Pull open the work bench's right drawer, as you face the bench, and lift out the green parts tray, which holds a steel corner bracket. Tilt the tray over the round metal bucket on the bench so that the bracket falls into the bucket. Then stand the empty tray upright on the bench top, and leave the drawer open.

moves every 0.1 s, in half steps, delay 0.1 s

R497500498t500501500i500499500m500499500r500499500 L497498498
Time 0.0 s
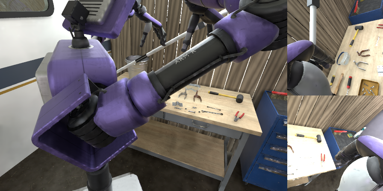C529 R582547475500600500593500536168t526482716i537682718m507683719r478684713l451681680e567501345 L522564582500600500407500464168t526519716i537318718m507317719r478316713l451319680e399553625

R502518497506506506500t500509501i500491501m500491500r500491500l500494504
R510550492513518513500t500512501i500485501m500488500r500488500l500491505
R517574487519524519500t500515501i500487500m500488500r500488500l500494503
R518580486521524520500t500513500i500489500m500488500r500488500l501496502
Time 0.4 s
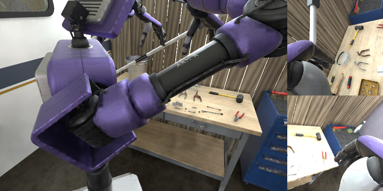C529 R583554475495600507596503527151t526493717i537669720m507673719r478673713l451674684e570505343 L522564582500600500407500464168t526519716i537318718m507317719r478316713l451319680e399553625

R517578487521524520500t500512500i500488500m500488500r500488500l501491504
R515576488520526522500t500512500i500488500m500488500r500488500l500488505
R513576487518526520500t500513500i500489500m500488500r500488500l500489504 L496498500
R515578488518524520500t500511500i500488500m500488500r500488500l500489502
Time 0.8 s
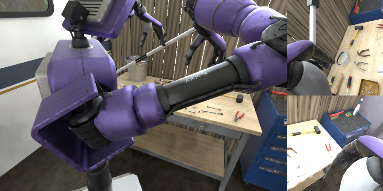C529 R586572474483595526598515509119t527510718i537653719m507657719r478657713l452660690e578519333 L522564582500600500407500464168t526519716i537318718m507317719r478316713l451319680e399553625

R515578488519524519500t500510500i500488500m500488500r500488500l500488501
R515578488517524518500t500510500i500488500m500488500r500488500l500488500e522570469
R513578487516524519500t500510500i500488500m500488500r500488500l500489500
R513578487518524520500t500509500i500488500m500488500r500488500l500489500
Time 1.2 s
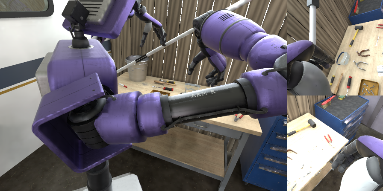C529 R590589472476587544595529494089t527524718i537637719m507640719r478641713l452643691e582533323 L522564582500600500407500464168t526519716i537318718m507317719r478316713l451319680e399553625

R513578487519526519500t500509500i500488500m500488500r500488500l500489500
R511580486519526519500t500509500i500488500m500488500r500488500l500489500
R510578487519524519500t500509500i500488500m500488500r500488500l500489500
R510578487517524518500t500510500i500488500m500488500r500488500l500489500
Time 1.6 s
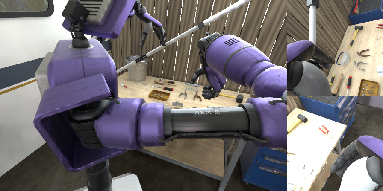C529 R593607471474574562587546482061t526535718i537621720m507624719r478624713l452629691e585549313 L522564582500600500407500464168t526519716i537318718m507317719r478316713l451319680e399553625

R510580487517526518500t500510500i500494500m500489500r500490500l500489500e502572471
R512582489519526519500t500511500i500496500m500495500r500495500l500495500e501572472
R510582487519524519500t500500499m500499500r500497500l500496500
R510582487517524518500t500507498i500494499m500497499
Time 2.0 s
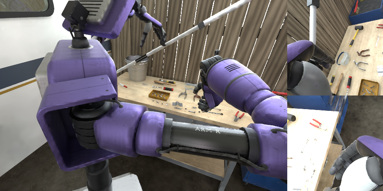C529 R596627470478558578573563474038t527548718i537611720m507613719r478613713l452617691e584569301 L522564582500600500407500464168t526519716i537318718m507317719r478316713l451319680e400553625

R509578489519526519500t500504500i500499500m500498500
R507580488518526520500t500502501i500501500
R506582490517526518500t500501501
R509580489517526518500t500507499i500497499m500498499e486568484
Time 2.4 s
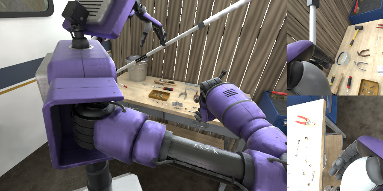C529 R599644469487543590557577472034t527551718i537611719m507611719r478612713l452615691e581586293 L522564582500600500407500464168t526519716i537318718m507317719r478316713l451319680e400553625

R508582491519526519500t501516496i500491498m500496498e484568488
R508580491519526519500t499500500i500501500m500501500
R506584490517526518500t499494502m500502501
R508580491517526518500
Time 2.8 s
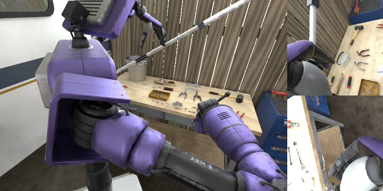C529 R602659468498529596542587475024t526558716i537608719m507610719r478612713l452615691e577597289 L522564582500600500407500464168t526519716i537318718m507317719r478316713l451319680e400553625

R507580493519526519500
R507582493519526519500e473576502
R506582494517526518500e471576508
R506582494517526518500e469578512
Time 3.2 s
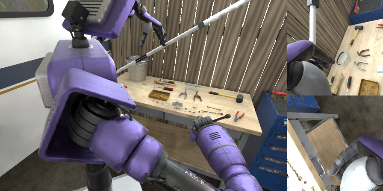C529 R605676467514515598524595482031t526553718i537611719m507611719r478612713l452615691e570615285 L522564582500600500407500464168t526519716i537318718m507317719r478316713l451319680e399553625

R506580499517526518500
R508580505516524517500
R512578515512520515500
R515576521511518512500
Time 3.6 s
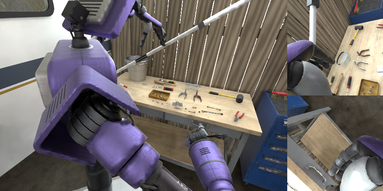C529 R609694468530504595508599493031t526553718i537611719m507611719r478612713l452615691e561633286 L522564582500600500407500464168t526519716i537318718m507317719r478316713l451319680e399553625

R518574532508516510500e482562559
R519574542505512508500e494552574
R524570552502508504500e499544584
R526570561500506504500
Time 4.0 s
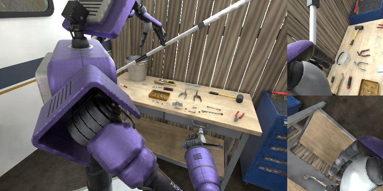C529 R614710476538499592502600501031t526553718i537611719m507611719r478612713l452615691e554648295 L522564582500600500407500464168t526519716i537318718m507317719r478316713l451319680e399553625

R518550547
R506520518
R500498500
hold
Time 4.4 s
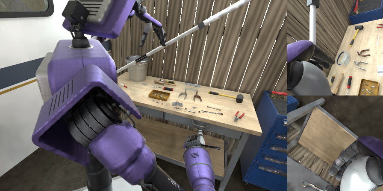C529 R617720483540498592501600502031t526553718i537611719m507611719r478612713l452615691e552655306 L522564582499600500407500464168t526519716i537318718m507317719r478316713l451319680e399553625

hold
R506500520 L497500501
R516498546
R522496563
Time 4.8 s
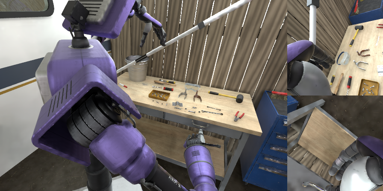C529 R619719486540499592500600501031t526553718i537611719m507611719r478612713l452615691e554654308 L522564582500600500407500464168t526519716i537318718m507317719r478316713l451319680e399553625

R524498564e531486587
R521496558e529482582
R519496552e527482578
R518496547e525480574
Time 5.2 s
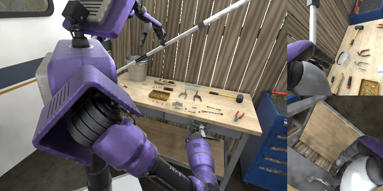C529 R625719500540498592500600501031t526553718i537611719m507611719r478612713l452615691e557654322 L522564582500600500407500464168t526519716i537318718m507317719r478316713l451319680e399553625

R514498542e522480568
R511496535e519480561
R508498529e517480555
R506498518e513482543
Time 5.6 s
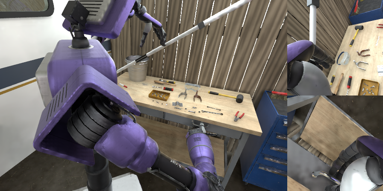C529 R629719510540499592500600501031t526553718i537611719m507611719r478612713l452615691e560652335 L522564582500600500407500464168t526519716i537318718m507317719r478316713l451319680e399553625

Re512486531
hold
hold
hold
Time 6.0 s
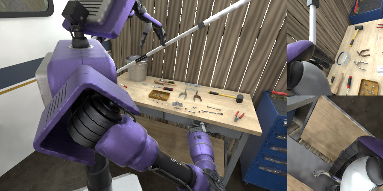C529 R629719511540500592500600500031t526553718i537611719m507611719r478612713l452615691e561651336 L522564582500600500407500464168t526519716i537318718m507317719r478316713l451319680e399553625

hold
hold
R491498499
hold
hold
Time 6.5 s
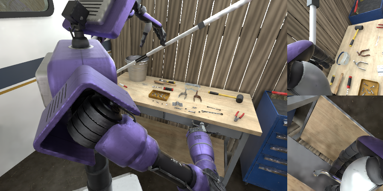C529 R629719511540500592500600500031t526553718i537611719m507611719r478612713l452615691e561651336 L522564582500600500407500464168t526519716i537318718m507317719r478316713l451319680e399553625

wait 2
Rt500507500i500496500m500495500r500495500l500494500
hold
Rt500506500i500496500m500495500r500495500l500494500
Rt500505500i500496500m500495500r500495500l500494500
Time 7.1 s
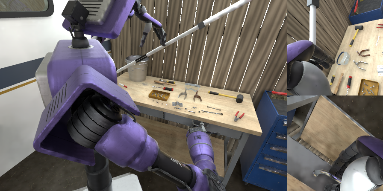C529 R629719511540500592500600500022t526558718i537608719m507607719r478608713l452610691e560651336 L522564582500600500407500464168t526519716i537318718m507317719r478316713l451319680e399553625

Rt500505500i500496500m500495500r500495500l500494500
Rt500505500i500496500m500495500r500495500l500494500
Rt500505500i500496500m500495500r500495500l500494500
Rt500505500i500496500m500495500r500495500l500494500
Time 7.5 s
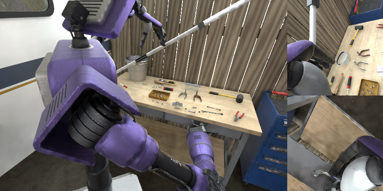C529 R629719511540500592500600500011t526564718i537603719m507601719r478602713l451603691e560651336 L522564582500600500407500464168t526519716i537318718m507317719r478316713l451319680e399553625

Rt500505500i500495500m500495500r500495500l501495500
Rt500505500i500495500m500495500r500495500
Ri500495500m500495500r500495500
Ri500495500m500497500
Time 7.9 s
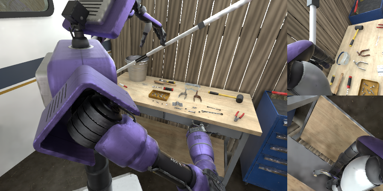C529 R629719511540500592500600500000t526571718i537597719m507594719r478595713l452596691e560651336 L522564582500600500407500464168t526519716i537318718m507317719r478316713l451319680e399553625

R493498493t500506498i500498499m500499499r500496500l500497500
R489498484t501517494i499493497m500497498r500497499
R484500473t503527489i499489495m500495497r501494497
R478502463t504531487i499485494m500494497r501491496
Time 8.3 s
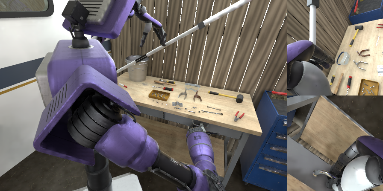C529 R629718510541500591500600500000t526574717i536594719m507590718r477595715l452593691e560652333 L522564582500600500407500464168t526519716i537318718m507317719r478316713l451319680e399553625

R473504448i499485494
R467506435m501494497e498498450
R464506426e495496440
R461506422e492498434
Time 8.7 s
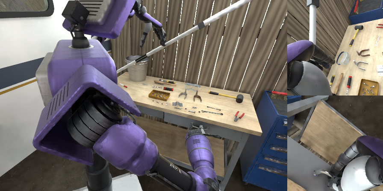C529 R625718501541501591500600499000t526575717i537593719m507589718r477594715l452593691e558653325 L522564582499600500407499464168t526519716i537318718m507317719r478316713l451319680e399553625

R460506416e486498428
R456506412e482496423
R455506406e481494420
R455506406e468504419
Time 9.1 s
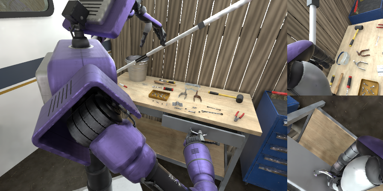C529 R617718484541501591500600498000t526575717i536593719m508589718r477594715l452593691e554654307 L522564582499600500407500464168t526519716i537318718m507317719r478316713l451319680e399553625

R455506406e452512421
R455506409t503529488e441516424
R456506407
R455506406
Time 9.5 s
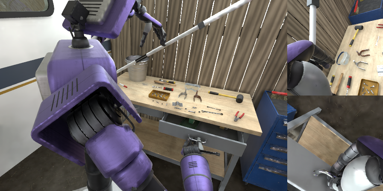C529 R607718462540502591500600498000t526575717i536593719m508589718r477594715l452593691e540656283 L522564582499600500407499464168t526519716i537318718m507317719r478316713l451319680e399553625

R455506406
R455506406
R455506409
R457506410r502490496e473464434
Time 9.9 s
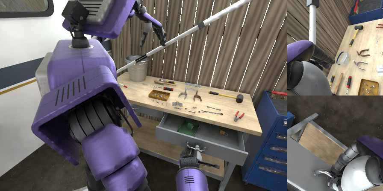C529 R600718445541501591500600498000t526575717i536593719m508589718r477594715l452593691e533652270 L522564582499600500407499464168t526519716i537318718m507317719r478316713l451319680e399553625

R460506416e470468442
R462506425t503528489e461482450
R467506432e457490459
R470506442e462492467
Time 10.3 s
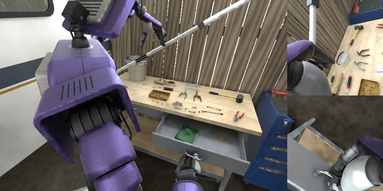C529 R591718426540501592500600499000t526575717i536593719m508588717r478594715l452593691e520645252 L522564582499600500407499464168t526519716i537318718m507317719r478316713l451319680e400553625

R477506457e477494481
hold
hold
hold
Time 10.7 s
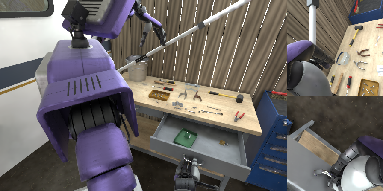C529 R589718419540501592501600499000t526575717i536593719m508588717r478593715l452593691e515644248 L522564582499600500407500464168t526519716i537318718m507317719r478316713l451319680e399553625

Rt502515495i500493497m500498499r501496498 L526520469501506498500t500492501i500508501m500508500r500508500l500506503
Rt501500500i500501500m500501500r500501500 L553542441499512497500t500489501i500512501m500512500r500512500l500509505
Rt500499500i500502500m500502500r500502500l500502500 L567554431501514498500t500488501i500513500m500512500r500512500
Rt500498500i500503500m500503500r500504500l500503500 L565552430499516497500t500487500i500511500m500512500r500512500l500505503
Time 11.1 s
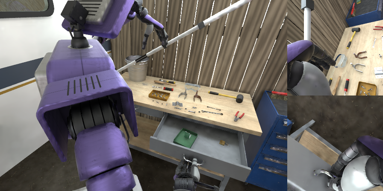C529 R589718419540500591501600499000t526574717i537594719m507589717r478593714l452593691e514645248 L528569576501600500405501468158t527511717i537327720m507325719r478324713l451325683e404553625

Rt500498499i500503500m500504500r500504500l500505500 L557552432498516496500t500487500i500512500m500512500r500512500l501508504e566512496
Rt500493499i500508500m500509500r500511500l500509500 L554554432499516494500t500488500i500512500m500512500r500512500l501510504
Rt500481500i500515501m500517501r500516499l501512499 L551560433498516492500t500488500i500512500m500512500r500512500l500509504
Rt500484501i500511501m500515502r500511499l501510499 L547564432498518492500t500488500i500512500m500512500r500512500l500507503
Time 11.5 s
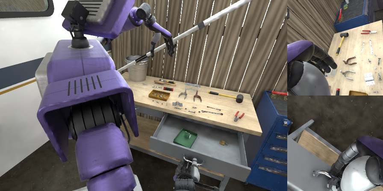C529 R588719419540500592500600500001t526569717i537599719m508594717r478600714l452599691e514644248 L542581562500600500402500479126t527494718i537343719m507341719r478340713l452336688e418554624

R496498500t500491501r500505499l499511500 L538568434497520493500t500489500i500512500m500512500r500512500l500514502
L534572434495520492500t500490500i500512500m500512500r500512500e537538497
Rm500501500 L529576434496522491500t500490500i500512500m500512500r500512500l500511500
L525578433496522491500t500491500i500512500m500512500r500512500l500511500
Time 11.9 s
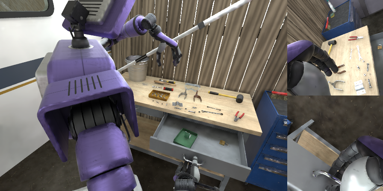C529 R588719419540500592500600500029t526553718i537610720m507609719r478611713l452614691e514644248 L552596547502600500400502494095t527479718i537359719m507357719r478356713l452352691e427560623

L522582434495522492500t500491500i500512500m500512500r500512500l500511500
R498498496 L519584434495524492500t500491500i500512500m500512500r500512500l500510500
R489500479e501500498 L518584436495524492500t500491500i500512500m500512500r500512500l500511500e528552494
R479500461e482496484 L517584435496524491500t500490500i500512500m500512500r500512500l500511500e529550492
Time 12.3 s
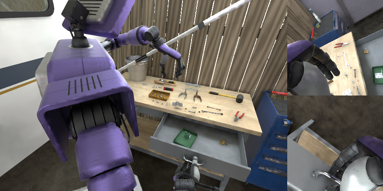C529 R588719419540500592500600500030t526553718i537610720m507610719r478611713l452614691e514644248 L558615533505600498401505512067t527467718i537375720m507373719r478373713l452365691e433569622

R472500450e469492478 L517584435495524492500t500490500i500511500m500512500r500512500l500511500e531554488
R474498446e461492476 L518582433495524492500t500489500i500506500m500505500r500505500l500512500e533558488
R475500442e458492474 L518586436495524492500t500489500i500503500m500505500r500504500l500505500e536560484
R471500440e455488474 L517586438495524492500t500498499i500502499m500502499l500505500e536560484
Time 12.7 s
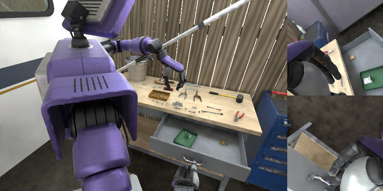C529 R583719407540502592499600499030t526553718i537610720m507610719r478611713l452615691e503639238 L563636517508600496406508534038t527453718i536389720m507387719r478387713l452383691e442580619

R469500436e453484473 L517584438496522491500t500490497i500507498m500506499e535560482
R471500440e458486476 L518584441496522491500t500499500i500501500m500501500e535560477
R481502462 L516588444495522492500t500489498i500504499m500502499e536558475
L518586448495520492500t501481495i500508497m500504498
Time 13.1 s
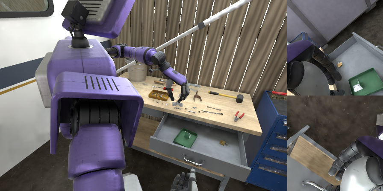C529 R577719394539502592499600499030t526553718i537610720m507610719r478611713l452615691e494632231 L568655503509599493415511551027t527446717i536393719m507392719r478389713l452386691e450590615

L519588458495518492500t500502501i500498501m500499501
L517590466495516492500t500500501i500499501m500500501
L516588475497512493500t499512503i500492502m500496501
L517588484497510493500t499506502e519546477
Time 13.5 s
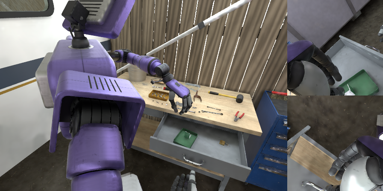C529 R577719394540500592500600500030t526553718i537610720m507610719r478611713l452615691e493634231 L573675494510599490423514563020t527440716i537395719m507392719r478389713l452386691e455601610

L516592493497508493500e515542479
L513586501497506493500
R496498500 L506552501
L501514503
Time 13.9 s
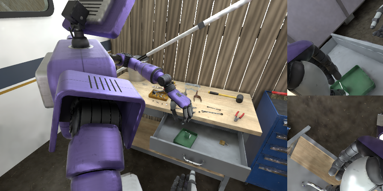C529 R577719394540500592500600500030t526553718i537610720m507610719r478611713l452615691e493634232 L576693493511599489428516568030t526446718i537390719m507390719r478389713l452386691e457607607

L497496501
hold
hold
hold
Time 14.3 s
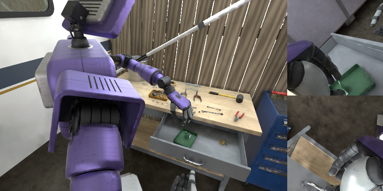C529 R577719394540500592500600500030t526553718i537610720m507610719r478611713l452615691e492634232 L577694493513598488428518567030t526446718i537390719m507390719r478389713l452386691e456608607

R498498499 L495498497
R499498497
hold
hold
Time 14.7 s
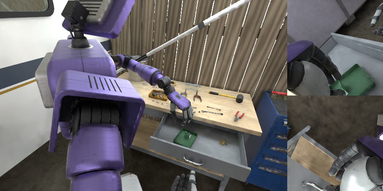C529 R578719394540500592500600500030t526553718i537610720m507610719r478611713l452615691e493633231 L577694493513598488428518567030t526446718i537390719m507390719r478389713l452386691e456609607

hold
L495530497
L494564499
L493580500
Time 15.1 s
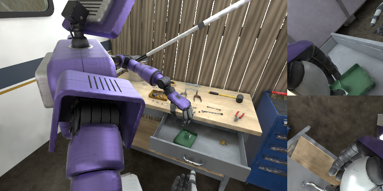C529 R578719394540500592500600500030t526553718i537610720m507610719r478611713l452615691e493633231 L577697493513598488428518567030t526446718i537390719m507390719r478389713l452386691e456610607

L493570500500500500500
L493560500
L495554497e513522482
L497546498
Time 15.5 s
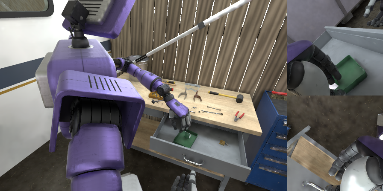C529 R578719394540500592500600500030t526553718i537610720m507610719r478611713l452615691e493633231 L576713493512599488428517568030t526446718i537390719m507390719r478389713l452386691e455617604

L497540501
L496534500
L497526498
L497514498
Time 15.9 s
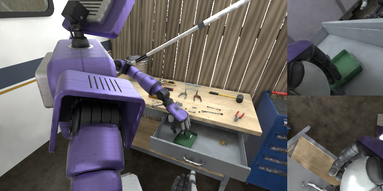C529 R578719394540500592500600500030t526553718i537610720m507610719r478611713l452615691e493633232 L576723493512599488428517568030t526446718i537390719m507390719r478389713l452386691e456621602

hold
Lt500501500
hold
Lt500496500i500503500m500503500r500504500l500505500
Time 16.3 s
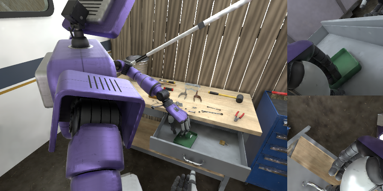C529 R578719394540500592500600500030t526553718i537610720m507610719r478611713l452615691e493633232 L576724493512599489428517567029t526445717i537390719m507390719r478389713l452386691e456622602

Li500504500m500504500r500505500l500506500
Lt500496500i500504500m500504500r500505500l500506500
Lt500496500i500504500m500504500r500505500l500506500
Lt500496500i500504500m500504500r500505500l500506500
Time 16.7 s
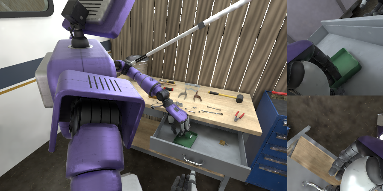C529 R578719394540500592500600500030t526553718i537610720m507610719r478611713l452615691e493633232 L576724493512599489428517567021t527442718i537394719m507394719r478394713l451393691e456622602

Lt500496500i500505500m500504500r500505500l500506500
Lt500496500i500505500m500504500r500505500l500506500
Lt500496500i500505500m500504500r500505500l500506500
Lt500496500i500505500m500504500r500505500l501505500
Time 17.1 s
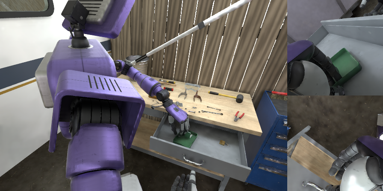C529 R578719394540500592500600500030t526553718i537610720m507610719r478611713l452615691e493633232 L576724493512599489428517567011t527437718i537400720m507399719r478401713l451401692e455622602

Lt500496500i500505500m500504500r500505500
Lt500496500i500506500m500504500r500504500
L497500498t500495500i500506500m500504500
Lt499500500i500501499m500504500
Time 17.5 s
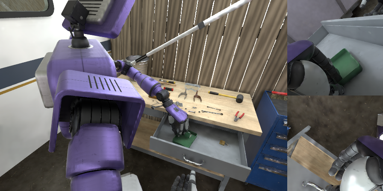C529 R578719394540500592500600500030t526553718i537610720m507610719r478611713l452615691e493633232 L576724493512599488428517567001t527433718i537405720m507405719r478407713l452405691e455622602

Lt500494498i500506498m500500499r500504500l500503500
Lt501482493i499512495m500502498
Lt503471489i499518493m500505497
L495496497499500497500t503468487i498519492m500506497r501505498
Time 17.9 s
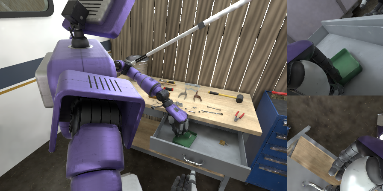C529 R578719394540500592500600500030t526553718i537610720m507610719r478611713l452615691e493633232 L576724493512599488428517567000t527430717i537406720m507407718r478410714l452407692e455622602

L491482492494500491500t503470488
L485466486486498484500
L484452483486496484500
L482442480489496488500i499520492
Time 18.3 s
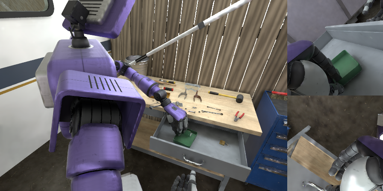C529 R578719394540500592500600500030t526553718i537610720m507610719r478611713l452615691e493633232 L575719492520596483429527565000t527429717i536405720m507407718r478411713l452408691e450624603

L488430478494496494500
L489420479497498498500
L492408483
L491404488e531446515
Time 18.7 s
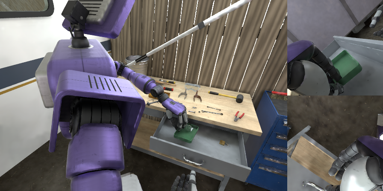C529 R578719394540500592500600500030t526553718i537610720m507610719r478611713l452615691e493633232 L573703488525595480428533561000t527430717i537405720m507407718r478410713l452408691e442627605

L494402487499504502500e534442514
L495402490e533444511
L493400489499504502500
R496498500 L494408491
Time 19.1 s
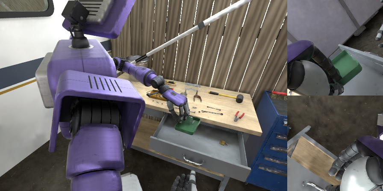C529 R578719394540500592500600500030t526553718i537610720m507610719r478611713l452615691e493634231 L573682487525595479429533562000t527430717i537405720m507407717r478411713l452408691e445617609

L495442492
L497480493
hold
hold
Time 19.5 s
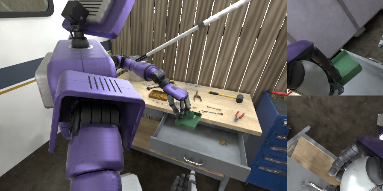C529 R577719394540500592500600500030t526553718i537610720m507610719r478611713l452615691e493634231 L572672486524595479429532563000t527429717i537405720m507407717r478410713l452408691e447611611

L497496498498502499500
hold
L488482516500498500500
L473454547502494501500
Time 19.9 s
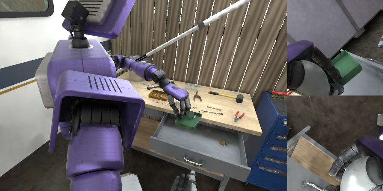C529 R577719394540500592500600500030t526553718i537610720m507610719r478611713l452615691e493634231 L572672486524595478429532563000t527429717i537405720m507407718r478410713l452408691e447610611

L462430568502492501500
L457426572501492503500t502471489r500505497
L462430573501492503500e449444529
L462434573502492504500
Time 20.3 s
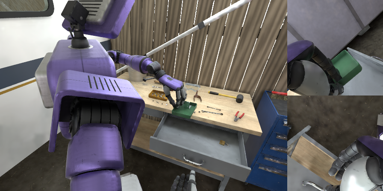C529 R577719394540500592500600500030t526553718i537610720m507610719r478611713l452615691e493634231 L564656503526595481425532558000t527430717i537405720m507408717r478411713l452408691e430598620

L462430573502492504500
L461428575501492506500
L463428576503492507500
L464430574503492507500
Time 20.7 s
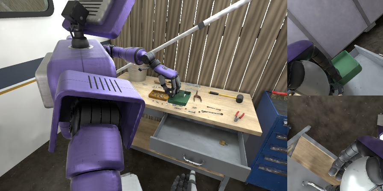C529 R577719394540500592500600500030t526553718i537610720m507610719r478611713l452615691e493634231 L556641520525595483421530553000t527430717i537405720m507408717r478411712l452408691e414587625

L462430573503492507500
L462428573502492504500e459460505
L462428573502492504500
L461428575504492505500
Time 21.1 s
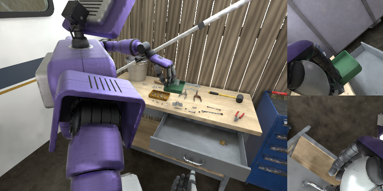C529 R577719394540500592500600500030t526553718i537610720m507610719r478611713l452615691e493634231 L549628534525596485417529548000t527430717i537405720m507408717r478411712l452408691e402580626

L459430573502492504500
L459430573501494506500
L456430574
L455428573502498504500
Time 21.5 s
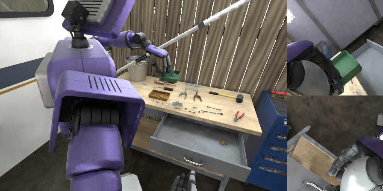C529 R577719394540500592500600500030t526553718i537610720m507610719r478611713l452615691e493634231 L539611553524596488415527545000t527430717i537405720m507408717r478411712l452408691e383573625

L453428572502500504500
L450428570502502504500
L448430569502504504500
L446432568502506504500
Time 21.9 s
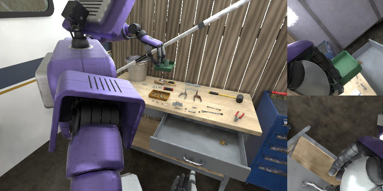C529 R577719394540500592500600500030t526553718i537610720m507610719r478611713l452615691e493634231 L530597566523596488415526546000t527430717i537405720m507408717r478411712l452408691e373570624

L444430567500506504500
L444430567500508504500
L444432567500510504500
L443434568501508506500
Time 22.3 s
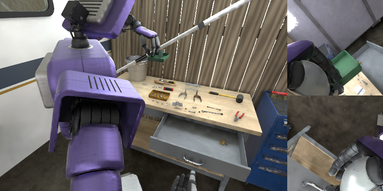C529 R577719394540500592500600500030t526553718i537610720m507610719r478611713l452615691e493634231 L517581583523596486418526551000t527430717i537405720m507408717r478411712l452408691e363567621

L442434567502508504500
L443436566502508504500t501472489i498521492
L443442568501508506500
L444448571501506506500
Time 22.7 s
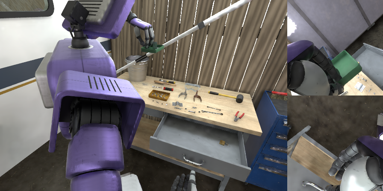C529 R577719394540500592500600500030t526553718i537610720m507610719r478611713l452615691e493634231 L506569596522596486421526556000t527430717i537405720m507408717r478411712l452408691e361567620

L446456572
L445464574
L447476578
L449488582502496504500
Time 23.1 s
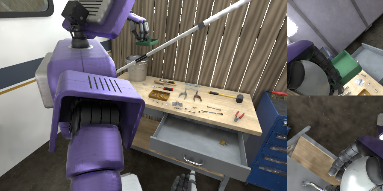C529 R577719394540500592500600500030t526553718i537610720m507610719r478611713l452615691e493634231 L494560612521597485422526557000t527430717i537405720m507408717r478411712l452408691e360566620

L452502585502494504500
L451510587502490504500
L451516590502488504500
L453522591503486502500
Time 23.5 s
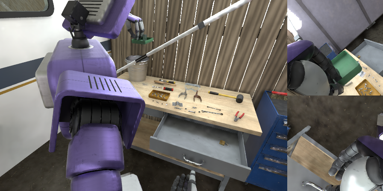C529 R577719394540500592500600500030t526553718i537610720m507610719r478611713l452615691e493634231 L484561631521597486419526553000t527430717i537405720m507408717r478411712l452408691e356566619

L455526592503486502500
L454530594503486502500
L454530594503484502500e521508511
L455532592503484502500e527508514
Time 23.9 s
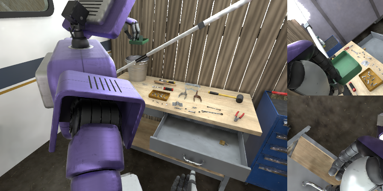C529 R577719394540500592500600500030t526553718i537610720m507610719r478611713l452615691e493634231 L475567652523597488414526544000t527430717i537405720m507408717r478411712l452408691e352565617

L456532593503484502500e529506513
L456532593503484502500e532502513
L455534592505484503500
L455532592505484503500
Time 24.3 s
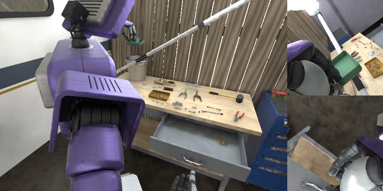C529 R577719394540500592500600500030t526553718i537610720m507610719r478611713l452615691e493634231 L466575673524597489410526534000t527430717i537405720m507408717r478411712l452408691e351566616

L456532593505484503500
L456532593503484502500
L456534593505482503500i498522491m501504498
L456534593505482503500
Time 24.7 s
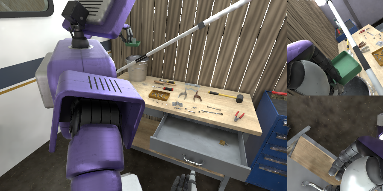C529 R577719394540500592500600500030t526553718i537610720m507610719r478611713l452615691e493634231 L457582694525596491406526524000t527430717i536405720m507408717r478411712l452408691e355566618

L467526569505486503500
L484512530
hold
hold
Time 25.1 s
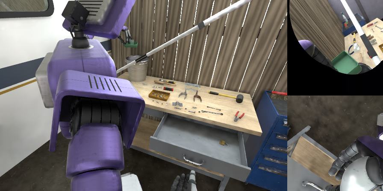C529 R577719394540500592500600500030t526553718i537610720m507610719r478611713l452615691e493634231 L452587707526596493405526517000t526430717i535405720m508408717r478411712l452408691e361567620

hold
L496500500504500500500
L496500500504498500500
L492492490508488503500
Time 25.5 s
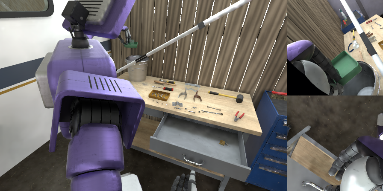C529 R577719394540500592500600500030t526553718i537610720m507610719r478611713l452615691e493634231 L451587707523597496404524517000t526430717i535405720m508408717r478411712l452408691e360567620

L487486480512478507500
L483484475518472509500e434502473
L485484474519472507500
L490484478519474507500
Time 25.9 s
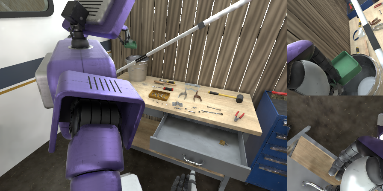C529 R577719394540500592500600500030t526553718i537610720m507610719r478611713l452615691e493634231 L449585704513599510401513501000t526430717i535405720m508408717r478411712l452408691e346566614

L491486480520476510500
L495486481518480513500
L501486484518482516500
L508490491519484519500
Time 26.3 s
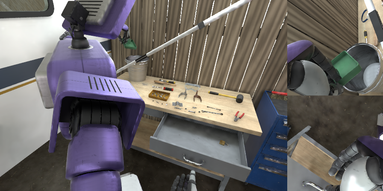C529 R577719394540500592500600500030t526553718i537610720m507610719r478611713l452615691e493634231 L447582701498596526402503482000t526430717i535405720m508408717r478411712l452408691e334564608

L511492493517486522500
L515492498517490525500
L518492502521494527500
L520494505520498529500
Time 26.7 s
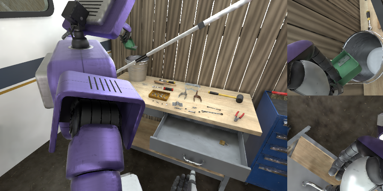C529 R577719394540500592500600500030t526553718i537610720m507610719r478611713l452615691e493634231 L449580702474588540406486470000t526430717i535405720m508407717r478411712l452408691e341563611

L521498508519500530500
L523498509519504530500
L523494509520506532500
L518490504522508530500
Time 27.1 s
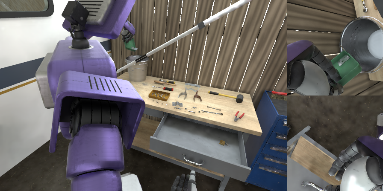C529 R577719394540500592500600500030t526553718i537610720m507610719r478611713l452615691e493634231 L452579705458575551410472468000t526430717i535405720m508407717r478411712l452408691e351564616

L519490500520510529500
L518488497521512527500
L517490496522514525500
L515492495522516525500
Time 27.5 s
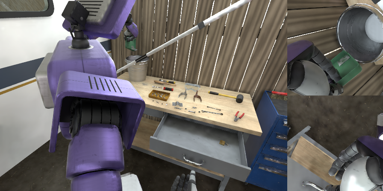C529 R578719394540500592500600500030t526553718i537610720m507610719r478611713l452615691e493634231 L457575706448553567416457469000t526430717i535406720m508407717r478411712l452408691e361567620

L513494494523516524500
L514498492524516522500
L514500492525516520500
L512500491525516520500
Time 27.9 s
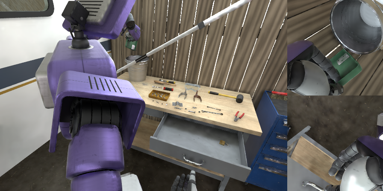C529 R577719394540500592500600500030t526553718i537610720m507610719r478611713l452615691e493634231 L460573706449531580420449469000t526430717i535406720m508407717r478411712l452408691e360567620

L510502487524518518500
L508504486525518516500
L505506484527518514500
L505508484525520513500
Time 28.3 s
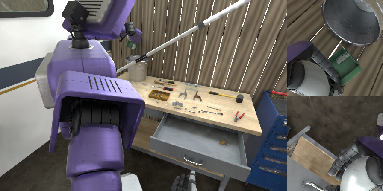C529 R577719394540500592500600500030t526553718i537610720m507610719r478611713l452615691e493634231 L464572704457506590424445467000t526430717i535406720m508407717r478411712l452408691e354565618

L503508483526520511500e484502495
L500508481527520510500
L498508480527520510500
L497514479527518510500
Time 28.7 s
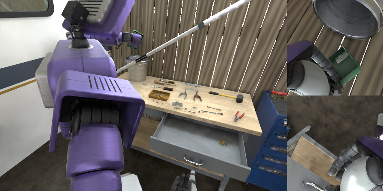C529 R577719394540500592500600500030t526553718i537610720m507610719r478611713l452615691e493634231 L467573701472481594423446466000t526430717i535406720m508408717r478411712l452408691e344562613

L498516477528516508500
L496518476528516508500
L493518477528514508500
L493510484519508507500
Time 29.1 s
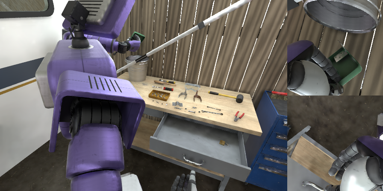C529 R577719394540500592500600500030t526553718i537610720m507610719r478611713l452615691e493634231 L468575695486458590421450464000t526430717i535406720m508408717r478411712l452408691e336557608

hold
hold
hold
L496498500498500499500
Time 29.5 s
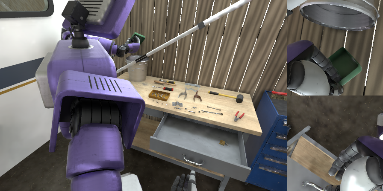C529 R578719394540500592500600500030t526553718i537610720m507610719r478611713l452615691e493634231 L468576694489452587422450463000t526430717i535406720m508408717r478411712l452408691e335555607

hold
hold
hold
hold
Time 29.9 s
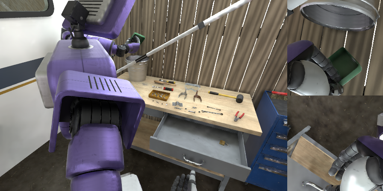C529 R577719394540500592500600500030t526553718i537610720m507610719r478611713l452615691e493634231 L468576694489453588422450463000t526430717i535406720m508408717r478411712l452408691e335555607

L495494492498500499500
L497474456485500498500
L499450417473502495500e506514506
L500436397466504493500e509520508
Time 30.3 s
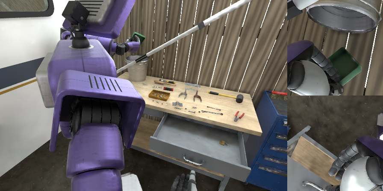C529 R578719394540500592500600500030t526553718i537610720m507610719r478611713l452615691e493634231 L468574688489460591422447468000t526430717i535406720m508408717r478411712l452408691e334554606

L499438398466502493500
L499452410466500493500
L501456418468500492500
L500458420470498491500
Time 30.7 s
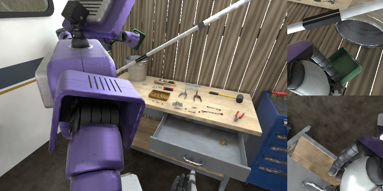C529 R577719394540500592500600500030t526553718i537610720m507610719r478611713l452615691e492634232 L469564666493488599419442487000t526430717i535406720m508408717r478411712l452408691e329555603

L499464422470498491500
L499474429468498492500
L500482436466498493500
L497488440467496496500
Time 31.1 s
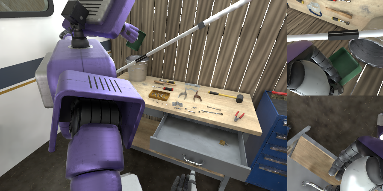C529 R577719394540500592500600500030t526553718i537610720m507610719r478611713l452615691e493634231 L470560648496516599417445506000t526430717i535406720m508408717r478411712l452408691e335560607

L498494442467496496500
L499502448467498496500
L497508456466498498500
L496514460464498497500
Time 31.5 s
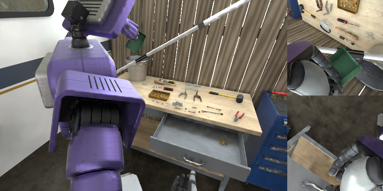C529 R577719394540500592500600500030t526553718i537610720m507610719r478611713l452615691e493634232 L470561635499542591416450522000t526430717i535406720m508408717r478411712l452408691e343562613

L497520463464500497500
L498526466464500497500e536510518
L496530469463500496500
L496536476462502497500
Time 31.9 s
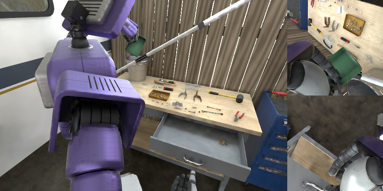C529 R577719394540500592500600500030t526553718i537610720m507610719r478611713l452615691e493634232 L470568625501566575416460536000t526430717i535406720m508408717r478411712l452408691e345563613

L495540478462502497500
L495544481463502496500
L495550485463504496500t502473490i500522491m499503499r502505498
L495554490463504496500
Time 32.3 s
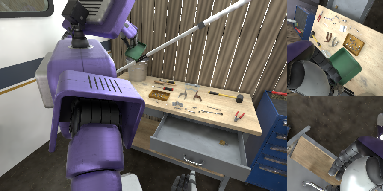C529 R577719394540500592500600500030t526553718i537610720m507610719r478611713l452615691e493634231 L470579619503584553416473548000t526430717i536406720m508408717r478411712l452408691e338563609

L495556492463502496500
L497560493463502496500
L496564495463502496500
L494570499464502497500e514506508
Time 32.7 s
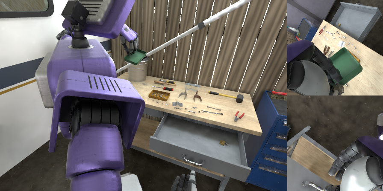C529 R577719394540500592500600500030t526553718i537610720m507610719r478611713l452615691e493634231 L470593616506596527418489556000t527430717i538407720m507408718r479411713l452408691e330562604

L494576501468502499500e518510513
L497584501473500498500
L496592500479500499500
L494596501486500500500
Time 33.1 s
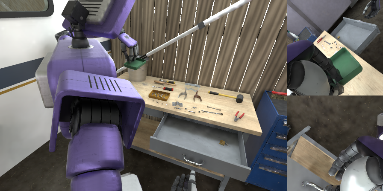C529 R577719394540500592500600500030t526553718i537610720m507610719r478611713l452615691e493634231 L470613614507600501419505559000t527430717i538407720m507408718r479411713l452408691e326562602

L494602501490500501500
L496604502494500499500
L496604502
L493602503501498498500
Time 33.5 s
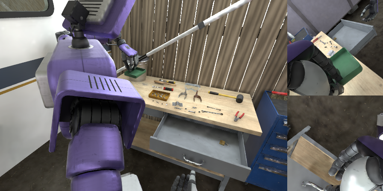C529 R577719394540500592500600500030t526553718i537610720m507610719r478611713l452615691e493634231 L470637614507600494420509559000t527430717i538407720m507408718r479411713l452408691e326562602

L493600503e535514524
L495600504
L497598505
L496592502503500499500
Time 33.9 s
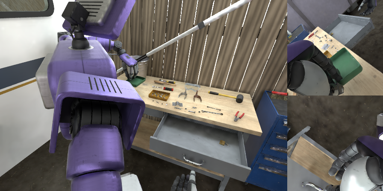C529 R577719394540500592500600500030t526553718i537610720m507610719r478611713l452615691e493634231 L470657615507600494419509558000t527430717i538407720m507408718r479411713l452408691e328563603

L496586502
L497576501504500500500
L497564501505498503500
L497550498507498504500
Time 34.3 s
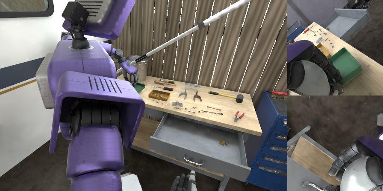C529 R577719394540500592500600500030t526553718i537610720m507610719r478611713l452615691e493634231 L470676616505600495419507558000t527430717i538407720m507408718r479411713l452408691e333564606

L499540497507500504500
L499530497507500504500
L499524497507500504500
L499512497m501503499r500504498
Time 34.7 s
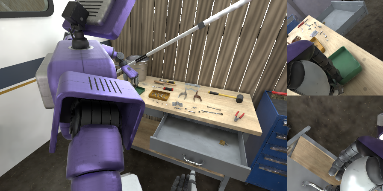C529 R577719394540500592500600500030t526553718i537610720m507610719r478611713l452615691e493634231 L470685616501600498419501558000t527431717i538407720m507408718r479411712l452408691e337565609

hold
hold
hold
Lt500485495i498510496m500501499r500502499
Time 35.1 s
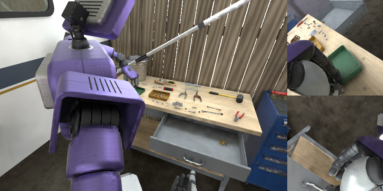C529 R577719394540500592500600500030t526553718i537610720m507610719r478611713l452615691e493634231 L470686616501600499419501558000t527431718i538407720m507408718r478411712l452408691e338565610

Lt500501500i499500500m499500500r501500500
Lt500501500i500498500m500498500r500499500l500498500
L497500501t500502500i501497500m500497500r500497500l500497500
L497500501502500501500t500503500i501496500m500496500r500496500l500495500
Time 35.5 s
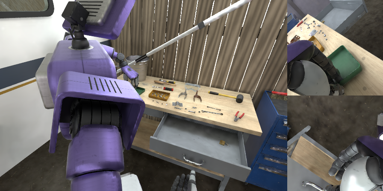C529 R577719394540500592500600500030t526553718i537610720m507610719r478611713l452615691e493634231 L470686616501600500419501558001t527434718i538406720m507407718r478410712l452407691e338565609

Lt500507500i500490500m500492501r500488500l500491500
Lt500515500i499490498m500484501r500479500l501486500
Lt499516500i500478500m500483501r500484500l500481500
Li499479500m500486501r500486501l501487500
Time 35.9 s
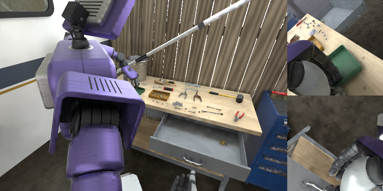C529 R577719394540500592500600500030t526553718i537610720m507610719r478611713l452615691e493634231 L470686616500600500419500558025t527445718i537396718m507393718r478392712l453393691e338565610

Li499490501r500492500l499489500
Li499498501r500495500
Lt500501500
L497490501i500501501
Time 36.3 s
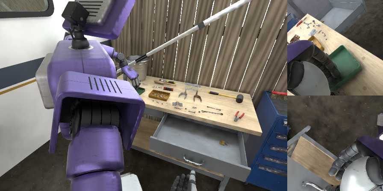C529 R577719394540500592500600500030t526553718i537610720m507610719r478611713l452615691e493634231 L470686616500600500419500558045t526453718i537380719m507383719r478382712l452379691e338565610

L496470500i500502500
L499450494
L502442489
L507442481i500501500
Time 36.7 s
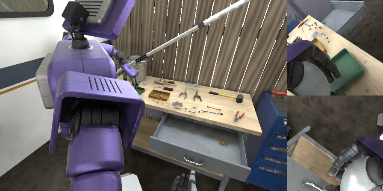C529 R577719394540500592500600500030t526553718i537610720m507610719r478611713l452615691e493634231 L470678615501600500419500558044t526453718i537382719m507383719r478382712l452379691e335564608

L513440471e518516513
L518434459e521518515
L523426451e529510518
L524428446
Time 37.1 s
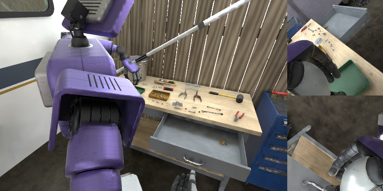C529 R577719394540500592500600500030t526553718i537610720m507610719r478611713l452615691e493633232 L474664608500600501418500558044t526453718i536383719m507383719r478382712l452379691e333563607

L525428445
L519442458
L505474480
L500496496
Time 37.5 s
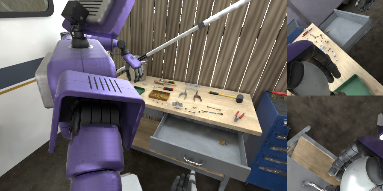C529 R577719394540500592500600500030t526553718i537610720m507610719r478611713l452615691e493634231 L478651598500600502418499558044t526453718i536383719m507383719r478382712l452379691e333563607

hold
hold
hold
hold
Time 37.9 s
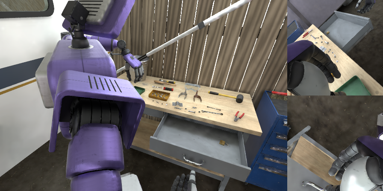C529 R577719394540500592500600500030t526553718i537610720m507610719r478611713l452615691e493634231 L478651598500600500419500558044t526453718i536383719m507383719r478382712l452379691e333563607

hold
hold
hold
hold
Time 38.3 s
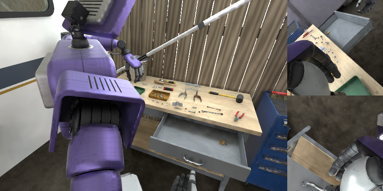C529 R577719394540500592500600500030t526553718i537610720m507610719r478611713l452615691e493634231 L478651598500600500419500558044t526453718i536383719m507383719r478382712l452379691e333563607

hold
hold
hold
hold
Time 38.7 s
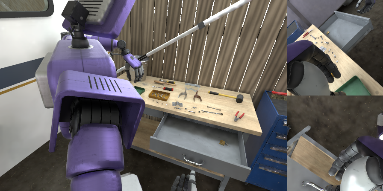C529 R577719394540500592500600500030t526553718i537610720m507610719r478611713l452615691e493634231 L478651598500600500419500558044t526453718i536383719m507383719r478382712l452379691e333563607

hold
hold
hold
hold
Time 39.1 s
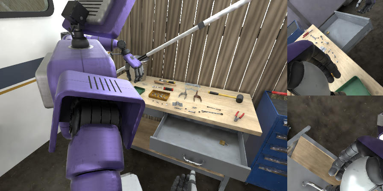C529 R577719394540500592500600500030t526553718i537610720m507610719r478611713l452615691e493634231 L478651598500600500419500558044t526453718i536383719m507383719r478382712l452379691e333563607

done
